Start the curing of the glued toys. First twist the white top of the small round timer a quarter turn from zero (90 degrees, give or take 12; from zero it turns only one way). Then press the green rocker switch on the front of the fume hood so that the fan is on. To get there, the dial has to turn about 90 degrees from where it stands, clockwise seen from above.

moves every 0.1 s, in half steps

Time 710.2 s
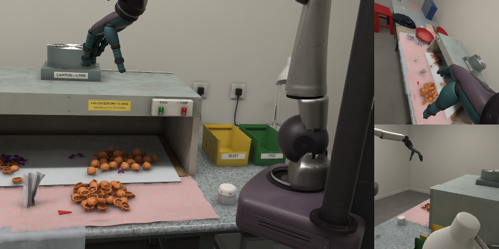C516 R452535499500600500415500552096t515488623i521606624m504606625r487607622l472604602e566479476

R504498500t500501500i500499500m500499500r500499500l500499500
R516506509500502500500t500510501i500490501m500489500r500489500l500492504
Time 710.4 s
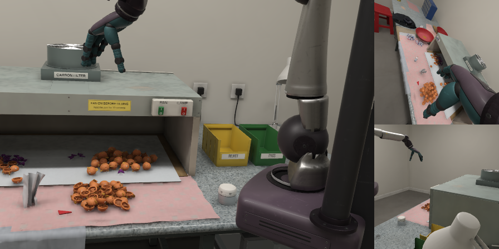C516 R452535499500600500415500552096t515489623i521604625m504606625r487606622l472603603e566479476

R535516524500506500500t500513503i500494502m500496500r500494500l500496502
R560532545500512500500t500507501i500494501m500496500r500496500
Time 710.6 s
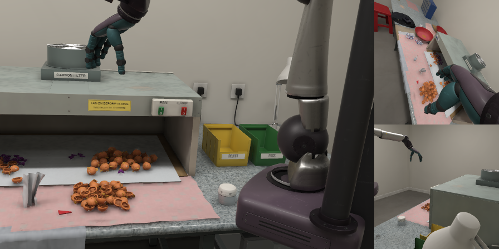C516 R455537501500600500416500554087t515498625i521599626m504600625r488599622l472599605e567479476

R583544562500518500500t500505501m500499500r500497500l500498501
R597556573500520500500t501521500i500487501m500493500
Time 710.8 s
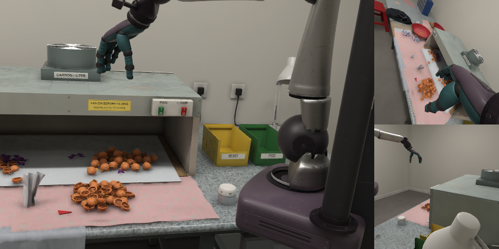C516 R461540506500600500418500558082t515500625i521596626m504599625r488598622l472598605e571478475

R604560577500522500500t500499499i500499499m500496500l500501500
R606562577500522500500t500511500i500495500m500496500l500499501
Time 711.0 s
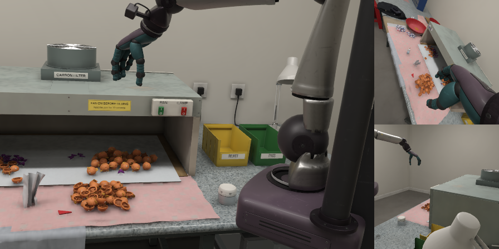C516 R469545512500600500422500563071t515507625i521591626m504595625r488596622l472599605e576478474

R608562577500522500500t499488499i500505499m500501500
R608562579500522500500t500492499m500501500
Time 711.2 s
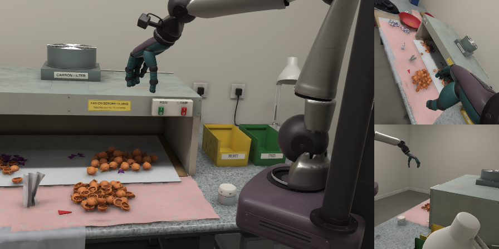C516 R477550518500600500426500567074t515505625i521593626m504595625r488596622l472597606e580479472

R606564577500522500500m500501500
R606566579500522500500
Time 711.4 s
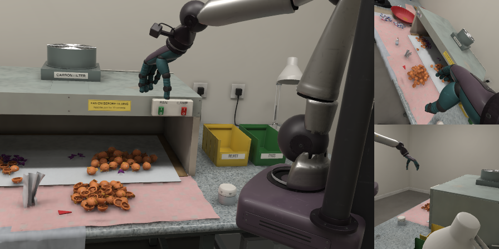C516 R486555524500600500430500571081t515499624i521595626m504596625r488596622l472597606e584479471

R604566577500522500500
R604568577500522500500
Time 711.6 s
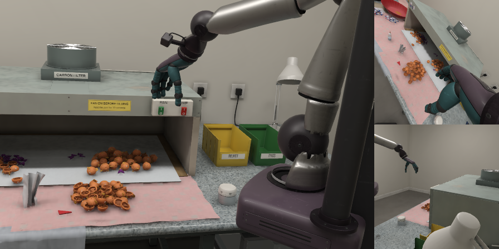C516 R494561530499600500434500575082t515498624i521595626m504596625r488596622l472597606e586479469

R602568575500522500500
R602570575500522500500
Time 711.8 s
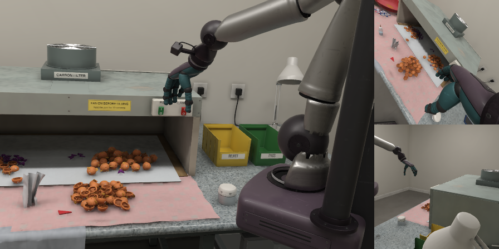C516 R502566536499600500439500579082t515498624i521595626m504596625r488596622l472597606e587479468

R602572575500524500500
R601576573500524498500
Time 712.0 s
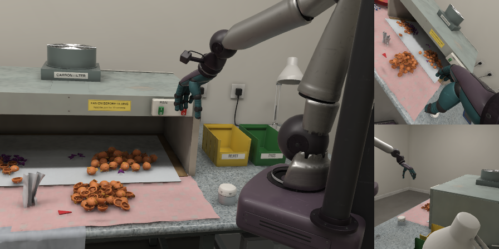C516 R510572542499600499444500583082t515498624i521595626m504596625r488596622l472597606e586479468

R601578573502522498500
R597580571502522498500
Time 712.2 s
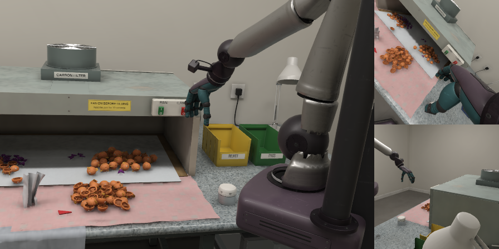C516 R517578548500600500449500586082t515498624i521595626m504596625r488596622l472597606e583479469

R595582571502522500500
R587580564500520500500
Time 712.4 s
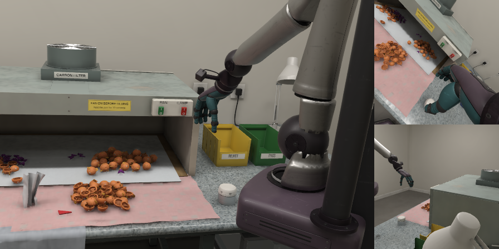C516 R525585553500600500455500589082t515498624i521595626m504596625r488596622l472597606e579478471

R577574558500518500500
R568568551502516500500
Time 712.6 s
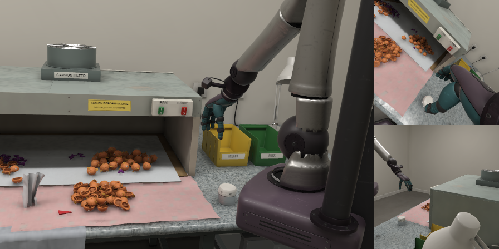C516 R530590558499600499459500591082t515498624i521595626m504596625r488596622l472597606e573478475

R558562543502516500500
R548556534502514498500
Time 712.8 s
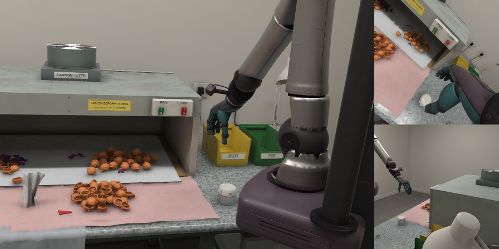C516 R535595561499600500463500593082t515498624i521595626m504596625r488596622l472597606e569479480

R541550528500512498500
R535546526500510500500
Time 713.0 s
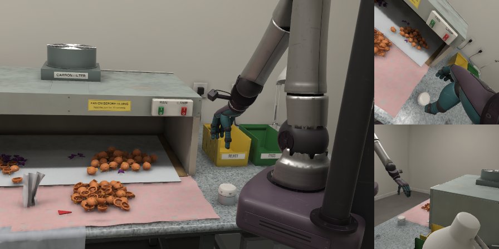C516 R538599564500600500466500594082t515498624i521595626m504596625r488596622l472597606e568479485

R533546524500510500500
R539560528500510500500
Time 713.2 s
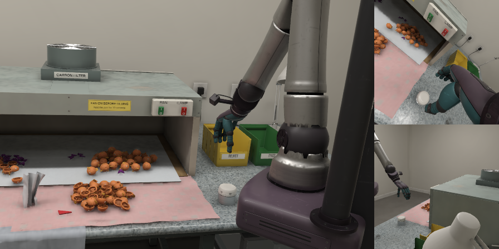C516 R540603566500600500468500595082t515498624i521595626m504596625r488596622l472597606e570480491

R544582532500512500500
R545600530500510502500
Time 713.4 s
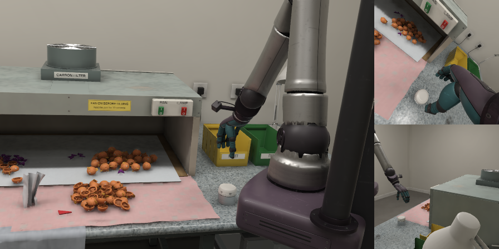C516 R544610568501600500471501596082t515498624i521595626m504596625r488596622l472597606e572482498

R537604526e557558641
R523592517e550558621
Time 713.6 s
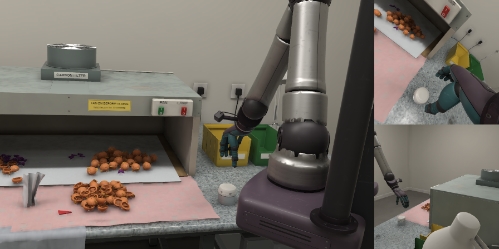C516 R547618570500600499473501596082t515498624i521595626m504596625r488596622l472597606e576486510

R514574509e535552594
R506552502e521538561
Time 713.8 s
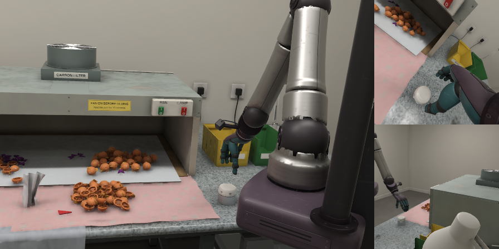C516 R548624571500600499473500596082t515498624i521595626m504596625r488596622l472597606e580490518

Re510522533
hold
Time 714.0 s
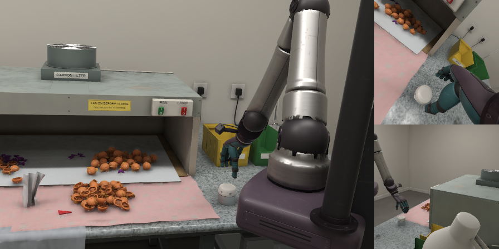C516 R548627571500600500473500596082t515498624i521595626m504596625r488596622l472597606e581493522

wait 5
R502498498
hold
hold
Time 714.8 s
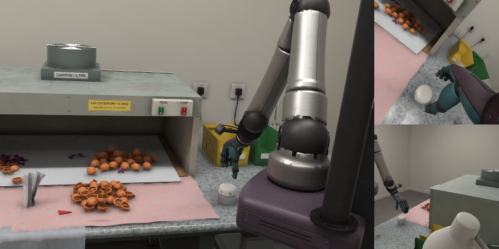C516 R548627571500600500473500596082t515498624i521595626m504596625r488596622l472597606e581493522

hold
R502516496
R502532494
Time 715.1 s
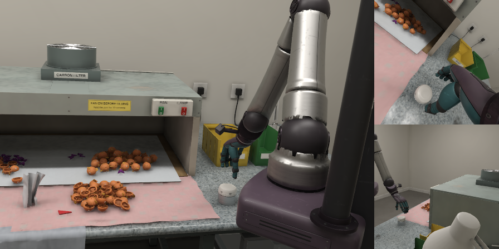C516 R548627571500600500473500596082t515498624i521595626m504596625r488596622l472597606e581493523

R502554494502502498500
R502566494
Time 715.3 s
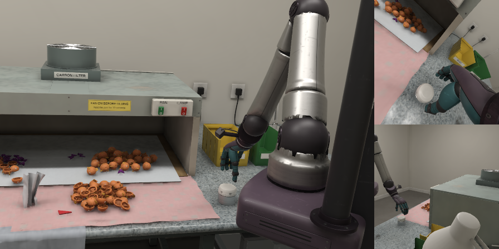C516 R548631571500600500473500596082t515498624i521595626m504596625r488596622l472597606e582496526

R502570496
R502564498500500500500t500504500i500496500m500496500r500496500l501497501
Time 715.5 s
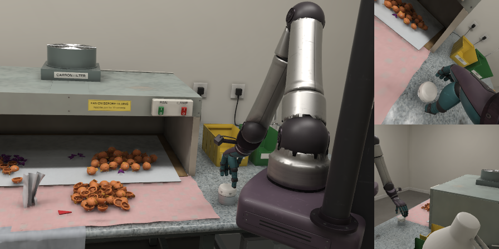C516 R548636570500600500474500597082t515498624i521595626m504596625r488596622l472597606e582501532

R502550498t500508501i500497500m500498500e514550549
R500536498t500503500i500497500m500496500e512538535
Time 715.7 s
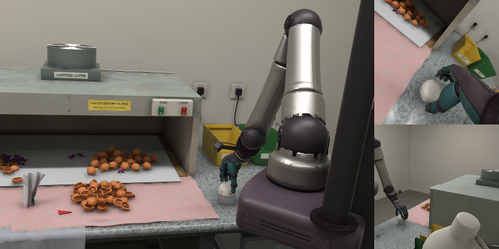C516 R549641570500600500474500596076t515502625i521592626m504593625r488593622l473594607e583505537

R500522498t500510500i500496500
Rt500498500i500501500m500499500
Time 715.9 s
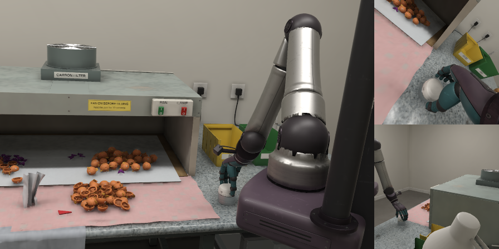C516 R548643570500600500474500596072t515505625i521591626m504592625r488592622l473594607e584508539

Rt500498500i500501500l500499501
Rt500504500i500495500m500494500r500494500l500491502
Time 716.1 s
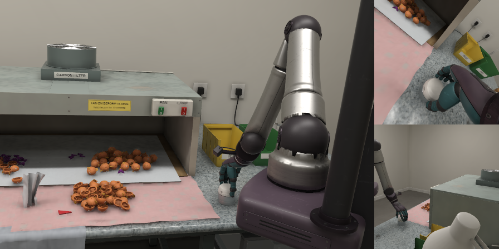C516 R548644570500600500474500596073t515504625i521592626m504592625r488592622l473594607e584508539

Rt500509500i500490500m500488500r500488500l500490502
Rt500510500i500490500m500488500r500488500l500488501
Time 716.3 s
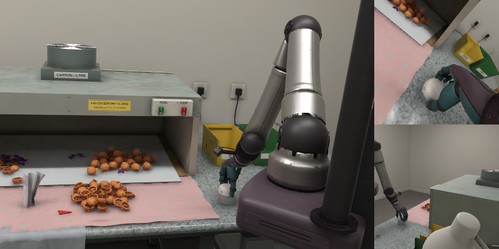C516 R548644570500600500474500596062t515509625i521586626m504586625r488587622l473584611e584508539

Rt500499500i500499500m500498500r500495500l499500499
Rt500505500i500499500
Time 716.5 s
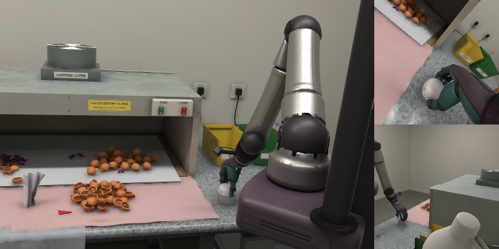C516 R548644570500600500474500596058t515510625i521583626m504582626r488580622l473580610e584508539

Rt501517498i500494499m500499499
Rt502528495i500487499m500495499
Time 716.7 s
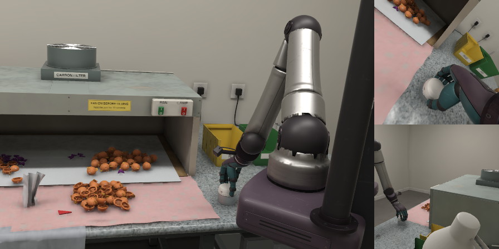C516 R548644570500600500474500596057t515512625i521584626m504584625r488581622l472584610e584508539

Rm500494499
Rt502527494i499480498m500488498r500495500l500494500
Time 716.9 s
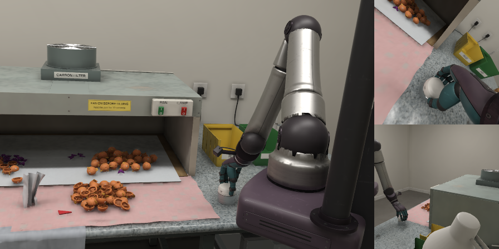C516 R548644570500600500474500596055t516514624i522585626m504584625r488581622l472584610e584508539

R500504498m500487498
R500508498500504500500i499479497
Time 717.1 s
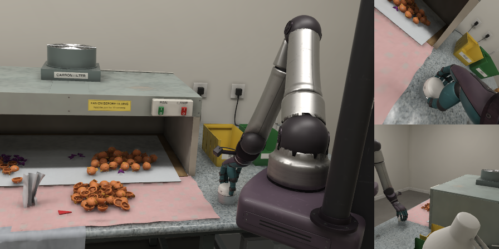C516 R548644570500600500474500596055t516514624i521584626m504583625r488578622l472579610e584508539

R500510498500526500500t501527494i499480497
R502508498500552500500
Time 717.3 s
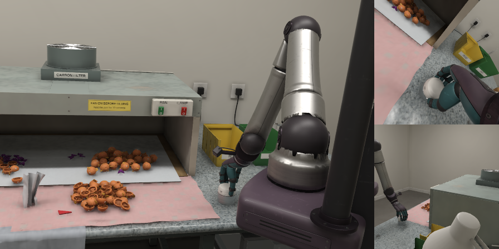C516 R548644571500600501476499597054t515513624i521583625m503582625r488577622l472578610e583509540

R502508498500584500500e410504508
R502508498500608500500t502529494i499483498m501491499e398508505
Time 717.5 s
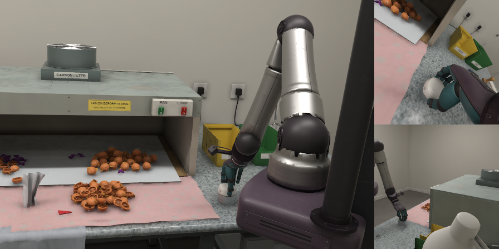C516 R548644571500600501495499600054t515513624i521582625m503582625r488576622l472578610e577508540

R502506498500624500500e400512505
R502506498498632500500
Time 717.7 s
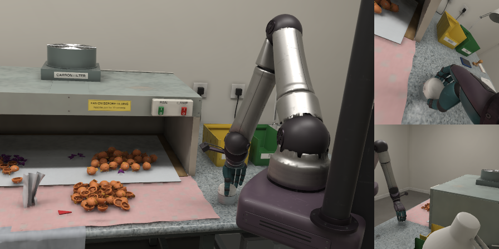C516 R548644571499600501526499596055t515512624i521582625m504581625r488576622l472578610e569509540

R502506498498638500500e437530515
R502508496498644500500
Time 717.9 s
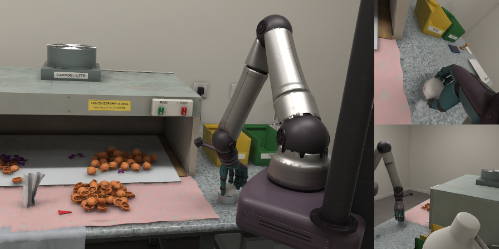C516 R548644571499600501559499581055t515512624i521582625m504582625r488576622l472578610e563510541

R500508492498636500500
R500508492496614500500
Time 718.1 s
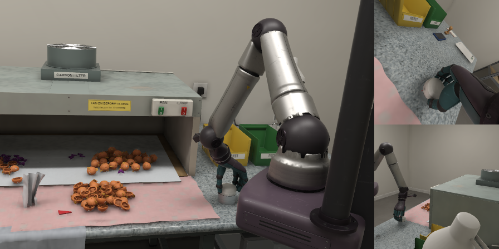C516 R548644571500600502585499552055t515512624i521582625m504582625r488576622l472578610e561513542

R500508492496580500500
hold
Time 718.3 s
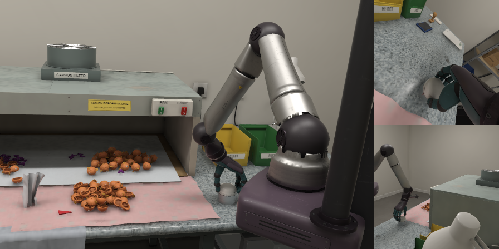C516 R548644571500600501596500528055t515513624i521583625m504582625r488576622l472578610e561515544

R502508492498520500500
hold
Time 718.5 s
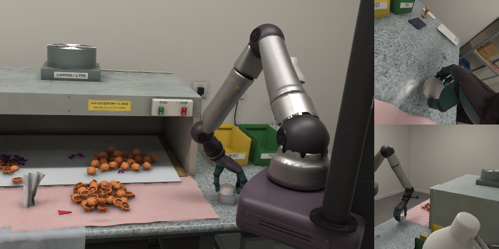C516 R548644571500600501598499521055t516513624i521583625m504582625r488576622l472578610e561516545

hold
hold
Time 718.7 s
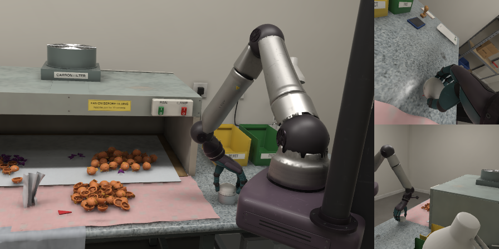C516 R548644571500600501598499520054t516513624i521583625m504582625r488576622l472578610e561516545

R502502494t500515498i499491499m500495499
R502498494t499500500i500499500m500499500
R502496494t500498500i500502500m500502500r500502500l500502500
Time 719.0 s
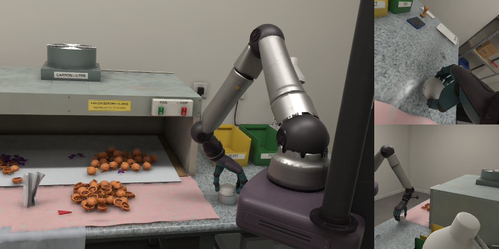C516 R548644571500600501598499520057t516511624i521584625m504582625r488577622l472578610e561516545

R502492494t500496500i500504500m500504500r500505500l500505500
R500476496t500489500i500510500m500511500r500515500l500512499
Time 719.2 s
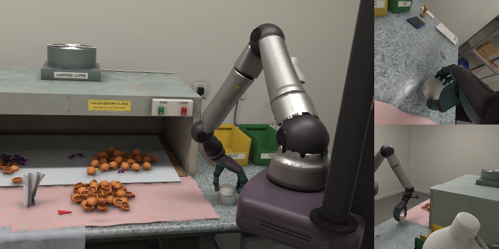C516 R548644570500600500598500520062t516509624i521586625m504585625r488580622l472582610e561516545

R500456498500498500500t499485500i500514500m500513500r500518500l500514498
R498440498504488496500t499490500i500508500m500509500l501510498
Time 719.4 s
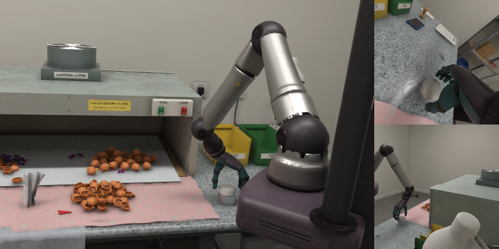C516 R548640570500600500598500520082t515498624i522596625m504594625r488593622l472592608e562514543

R496432498510476494500t499497500i499502500m500503500l501505498
R492428496516464491500r500501500l500503499
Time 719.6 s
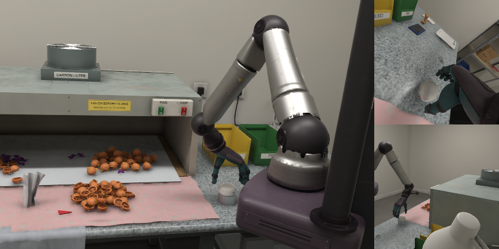C516 R548635570502600503596497527083t515497624i521596625m504596625r488596622l473593608e562510540

R486426495519458489500
R478424493521454487500
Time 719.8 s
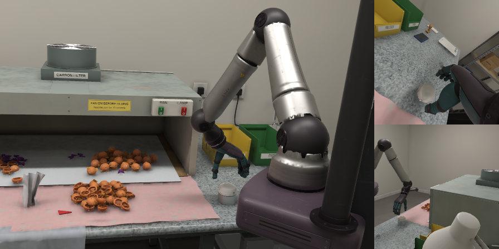C516 R547629570504600509592493538083t515498624i521596625m504595625r488596622l472595607e561505536

R472426495521454487500
R464428494521452487500e489458447
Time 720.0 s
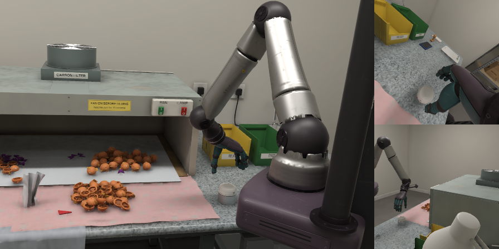C516 R545623570506599515586487549083t515498624i521596625m504595625r488596622l472596607e560501531

R460432494521452487500
R454436494521452487500
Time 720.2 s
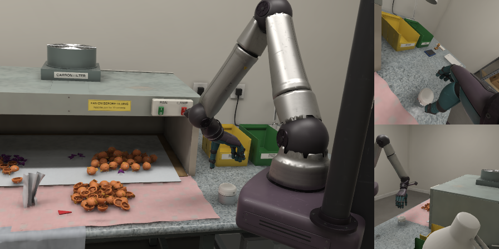C516 R542618570508597521579481559083t515498624i521596625m504595625r488596622l472596607e559498527

R450440496521454487500
R446444495521454487500
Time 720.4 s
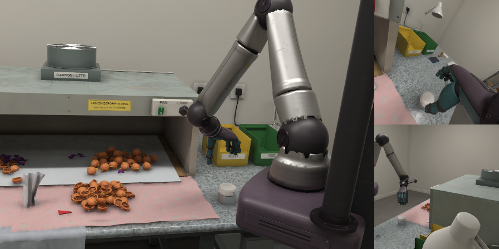C516 R537613570508596528570475567083t515498624i521596625m504595625r488596622l472596607e558495523

R442448497521454487500
R440450497521452487500
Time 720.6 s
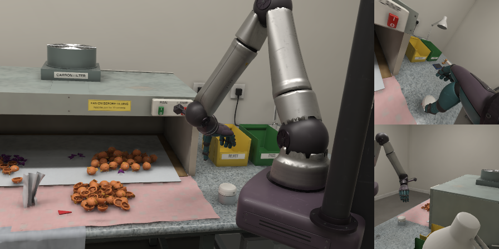C516 R533609570507594534560469574083t515498624i521596625m504595625r488596622l472596607e557493520

R438454499521452487500
R436456499521452487500
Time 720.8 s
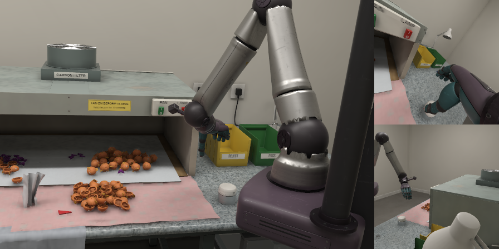C516 R528605571506591540548462579083t515498624i521596625m504595625r488596622l472596607e555492518

R436460501519452489500
R434464503519452489500
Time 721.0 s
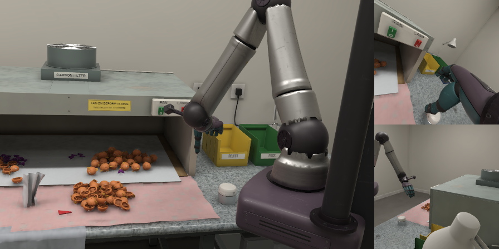C516 R522602571504589545536457583083t515498624i521596625m504595625r488596622l472596607e554491516

R434466505521452489500
R432470507521452487500
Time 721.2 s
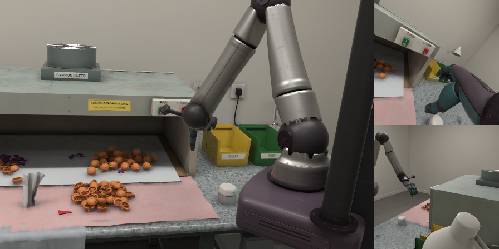C516 R517599572500586550524451584083t515498624i521596625m504595625r488596622l472596607e554491514

R431474509521452487500
R429478511521452487500e492508510
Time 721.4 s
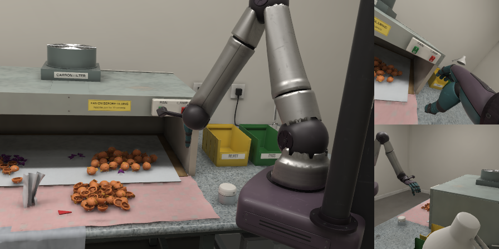C516 R511597573497584555510446583083t515498624i521596625m504595625r488596622l472596607e553491514

R431482513521454489500
R437484515518458491500
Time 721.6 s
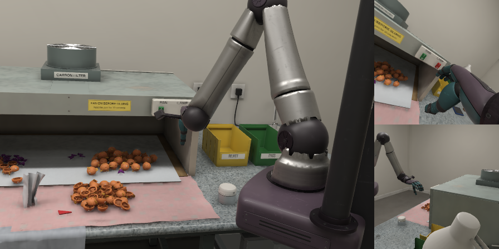C516 R505596574492581559498441581083t515498624i521596625m504595625r488596622l472596607e552492515

R445488515516462493500
R453492516512472495500
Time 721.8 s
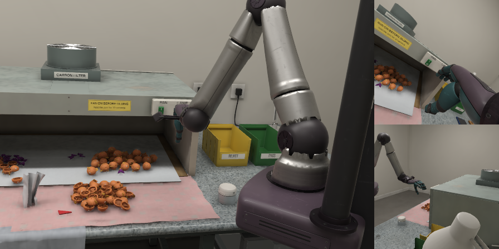C516 R500594575488578561488438577083t515498624i521596625m504595625r488596622l472596607e551492516

R459496514508482496500
R471498511504490498500
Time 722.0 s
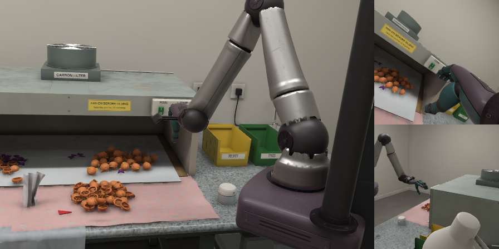C516 R497594577486577562484436575083t515498624i521596625m504595625r488596622l472596607e550493517

hold
hold
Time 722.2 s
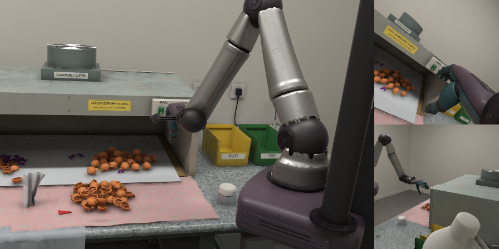C516 R495594577485577562483436575083t515498624i521596625m504595625r488596622l472596607e550494518

hold
R502498500
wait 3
Rt517508501i501508498m500504500r500501500
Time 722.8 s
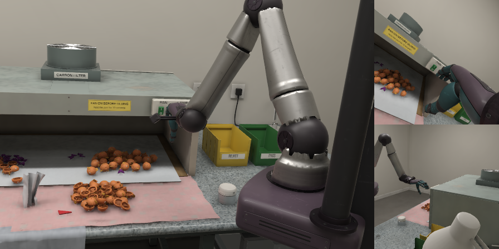C516 R495594577485577562483436575083t515498624i521596625m504595625r488596622l472596607e550494518

Rt545535495i503524491m500515499r499510498l499503499
Rt557562478i504536482m500535494r498523495l497507497
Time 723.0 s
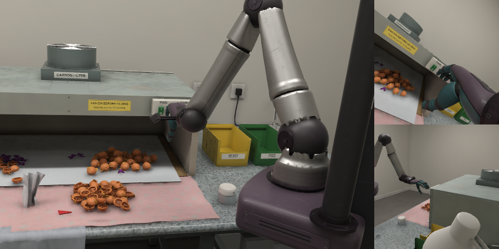C516 R495594577485577562483436575081t534507626i522605623m504601625r487598622l472596606e550494518

Rt538580459i504533480m500544485r496540482l492519488
Rt499575455i503520485m501536482r496536479l490523481
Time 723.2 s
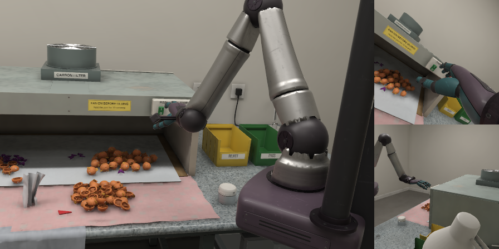C516 R495594577485577562483436575060t576555606i524630610m504630620r485620616l469604603e550494518

Rt483548469i502509492l491519483
Rt484520488i501507493m500510491r499505496l496508491
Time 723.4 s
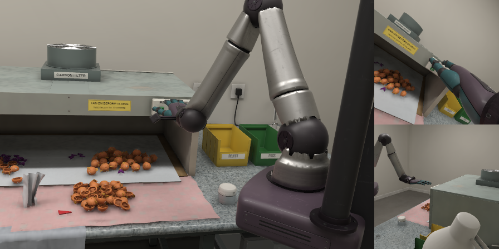C516 R495594577485577562483436575030t566597577i526638603m504647608r483640601l462619590e550494518

Rt492504500i501501499m500497503r500497503l498503496
Rt494494509i502489510m500455520r501473517l500493506
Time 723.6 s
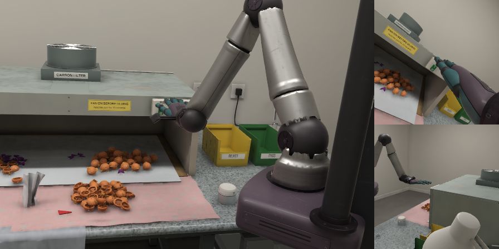C516 R495594577485577562483436575029t560601576i526641600m504649606r483640602l461621587e550494518

Rt489487515i503480516m501404503r505420510l506455518
Rt481481516i502477516m501401456r507402469l515421497
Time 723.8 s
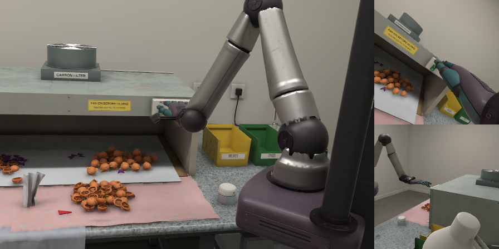C516 R495594577485577562483436575004t554596585i528630610m505600626r485607619l462609597e550494518

Rt478484510i501485509m500440438r506429444l516427463
Rt485490504i500490505r502476448l518463453
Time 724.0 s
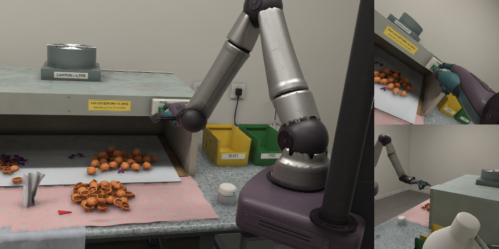C516 R495594577485577562483436575000t540584594i529617618m505540579r490538583l473543586e550494518

Rt494497500i500493503l507495471
Rt498497500l500500491
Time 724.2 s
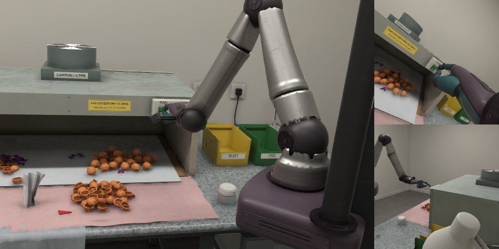C516 R495594577485577562483436575000t533581594i529613620m505540565r490537561l479537559e550494518

R502498502t500497501r500500498l500500497
R497498518t499497501r500500498l500500498
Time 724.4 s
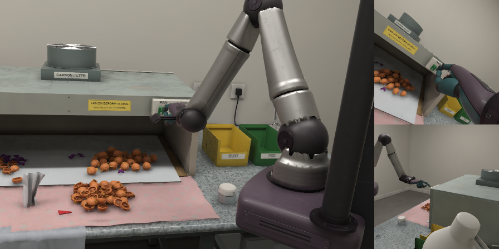C516 R495594577485577562483436575000t533579594i529611621m505540564r490537560l478537557e550494518

R492498538r500500499l500500498
R487500551
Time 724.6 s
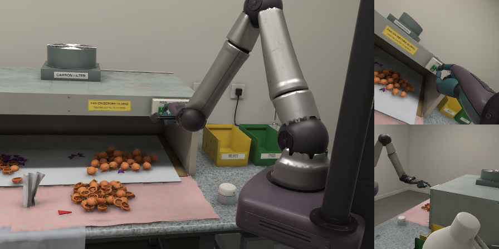C516 R495594579485577562483436575000t533578595i529610621m505540564r490537559l478537556e550494518

R487500555
R490498550l500501499
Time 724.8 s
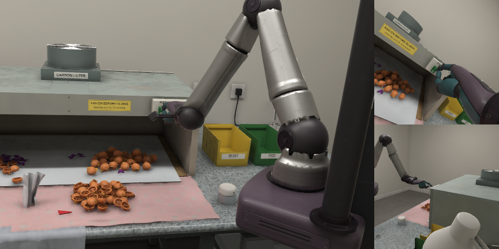C516 R493594584485577562483436575000t532578595i529610621m505540564r490537559l478537555e550495520

R492498542
R494498532502500500500
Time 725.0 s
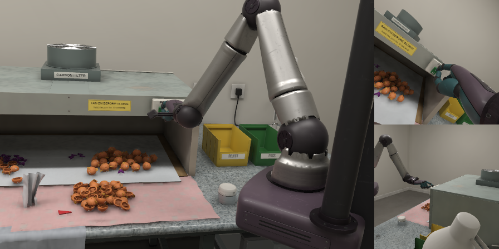C516 R493594588485577562483436575000t532578595i529610621m505540564r490537559l478538555e550496521

R497500524
R497500520
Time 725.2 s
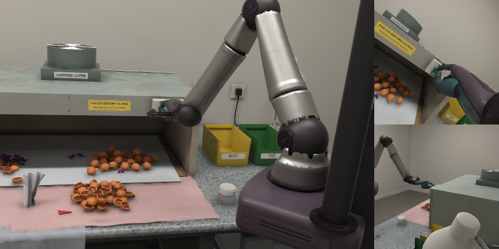C516 R492594590485576563483436575000t532578595i529611620m505540564r490537559l478538554e550497522

R497500516i500498501
Ri500499501
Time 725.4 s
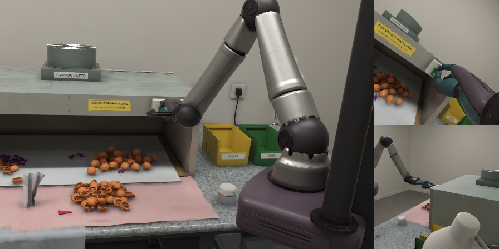C516 R492594590485576563483435574000t532578595i528609621m505540564r490537559l478538554e549497522

R502502508
R504504496
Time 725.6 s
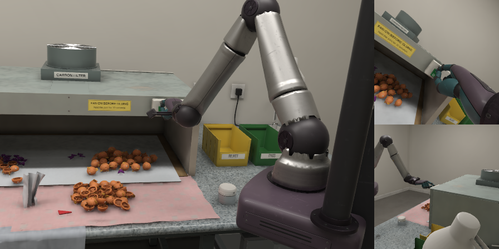C516 R492593590485575564483434573000t532578595i528607622m505540564r490537559l478538554e549497522

R509506478i501503499
R515504449i501503499
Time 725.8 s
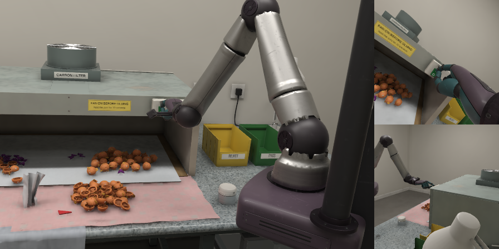C516 R492594590485576564483435574000t532578595i529609622m505540564r490537559l478538554e549497522

R520500417e507480474
R525492393
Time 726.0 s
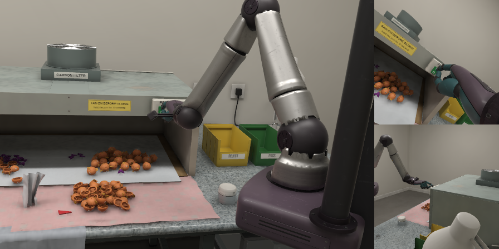C516 R493594585485576563483435574000t532578595i529610621m505540564r490537559l478538554e549496520

R530490385
R527488397
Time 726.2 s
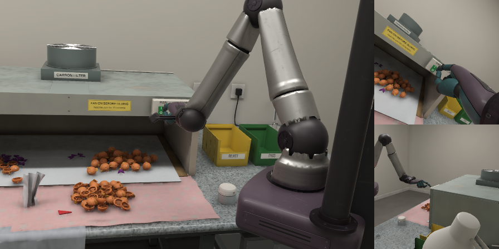C516 R495593576485576563483435574000t532578595i529610621m505540564r490537559l478538554e550494517

R522488417i499499500
R515492449
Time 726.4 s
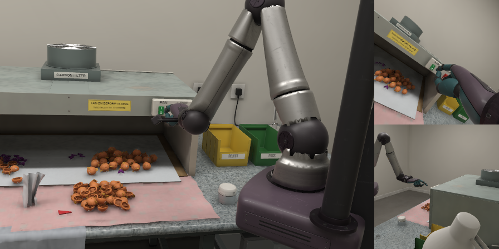C516 R497593568485576563483435574000t532578595i529610621m505540564r490537559l478538554e550492514

hold
R504498490
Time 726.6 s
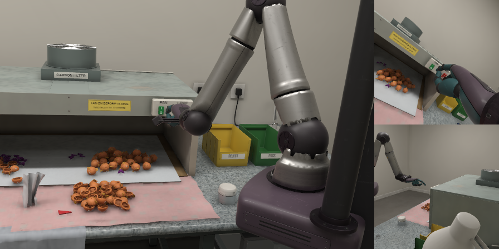C516 R498592565485576563483435574000t532578595i528609621m505540564r490537559l478538554e550491512

hold
hold
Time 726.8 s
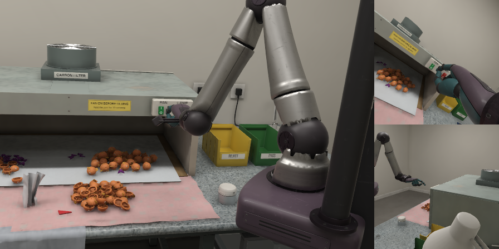C516 R498592565485577563483436575000t532578595i528609621m505540564r490537559l478538554e550491512

hold
hold
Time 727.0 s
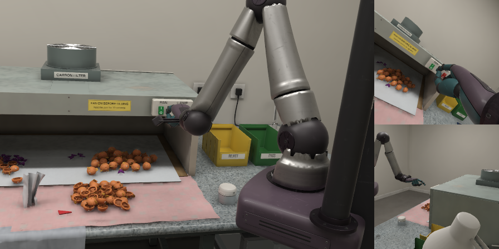C516 R498592565485577563483436575000t532578595i528609621m505540564r490537559l478538554e550491512

hold
hold
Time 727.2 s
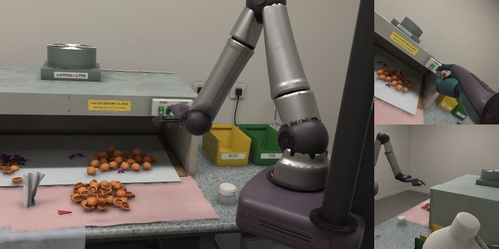C516 R498592565485577563483436575000t532578595i528609621m505540564r490537559l478538554e550491512

hold
hold
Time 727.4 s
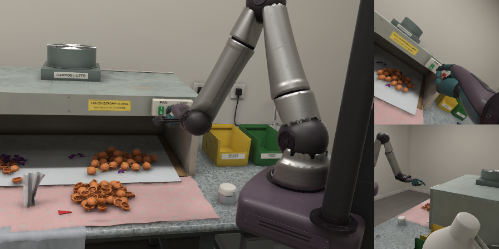C516 R498592565485577563483436575000t532578595i528609621m505540564r490537559l478538554e550491512

hold
hold
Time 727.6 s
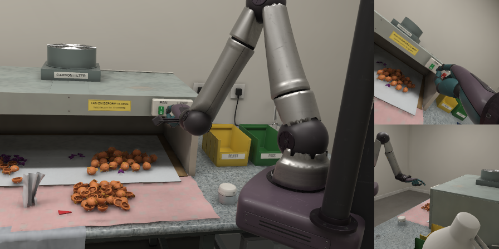C516 R498592565485577563483436575000t532578595i528609621m505540564r490537559l478538554e550491512

hold
hold
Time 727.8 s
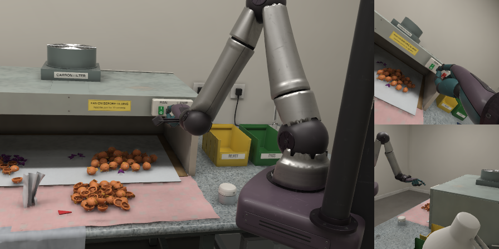C516 R498592565485577563483436575000t532578595i528609621m505540564r490537559l478538554e550491512

hold
hold
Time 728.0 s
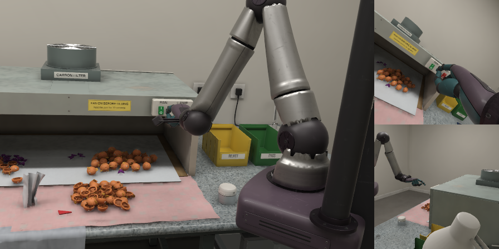C516 R498592565485577563483436575000t532578595i528609621m505540564r490537559l478538554e550491512

hold
hold
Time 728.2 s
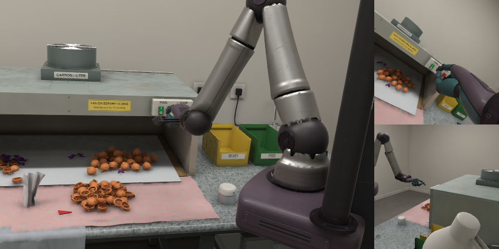C516 R498592565485577563483436575000t532578595i528609621m505540564r490537559l478538554e550491512

hold
hold
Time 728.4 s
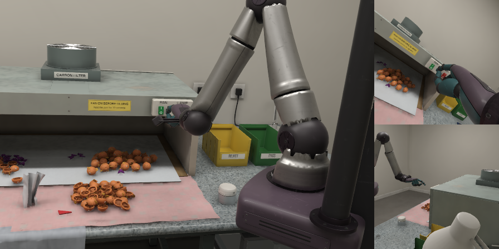C516 R498592565485577563483436575000t532578595i528609621m505540564r490537559l478538554e550491512

hold
hold
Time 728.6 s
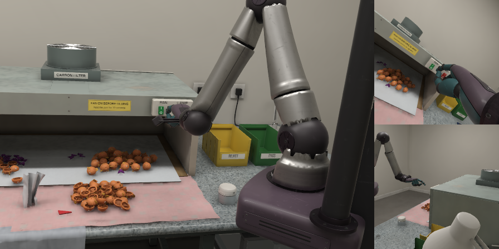C516 R498592565485577563483436575000t532578595i528609621m505540564r490537559l478538554e550491512

hold
hold
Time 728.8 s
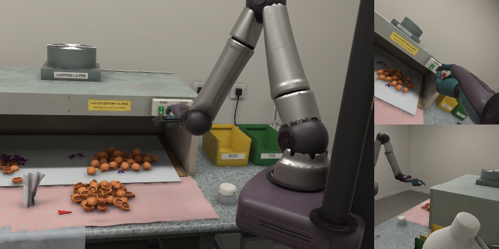C516 R498592565485577563483436575000t532578595i528609621m505540564r490537559l478538554e550491512

done
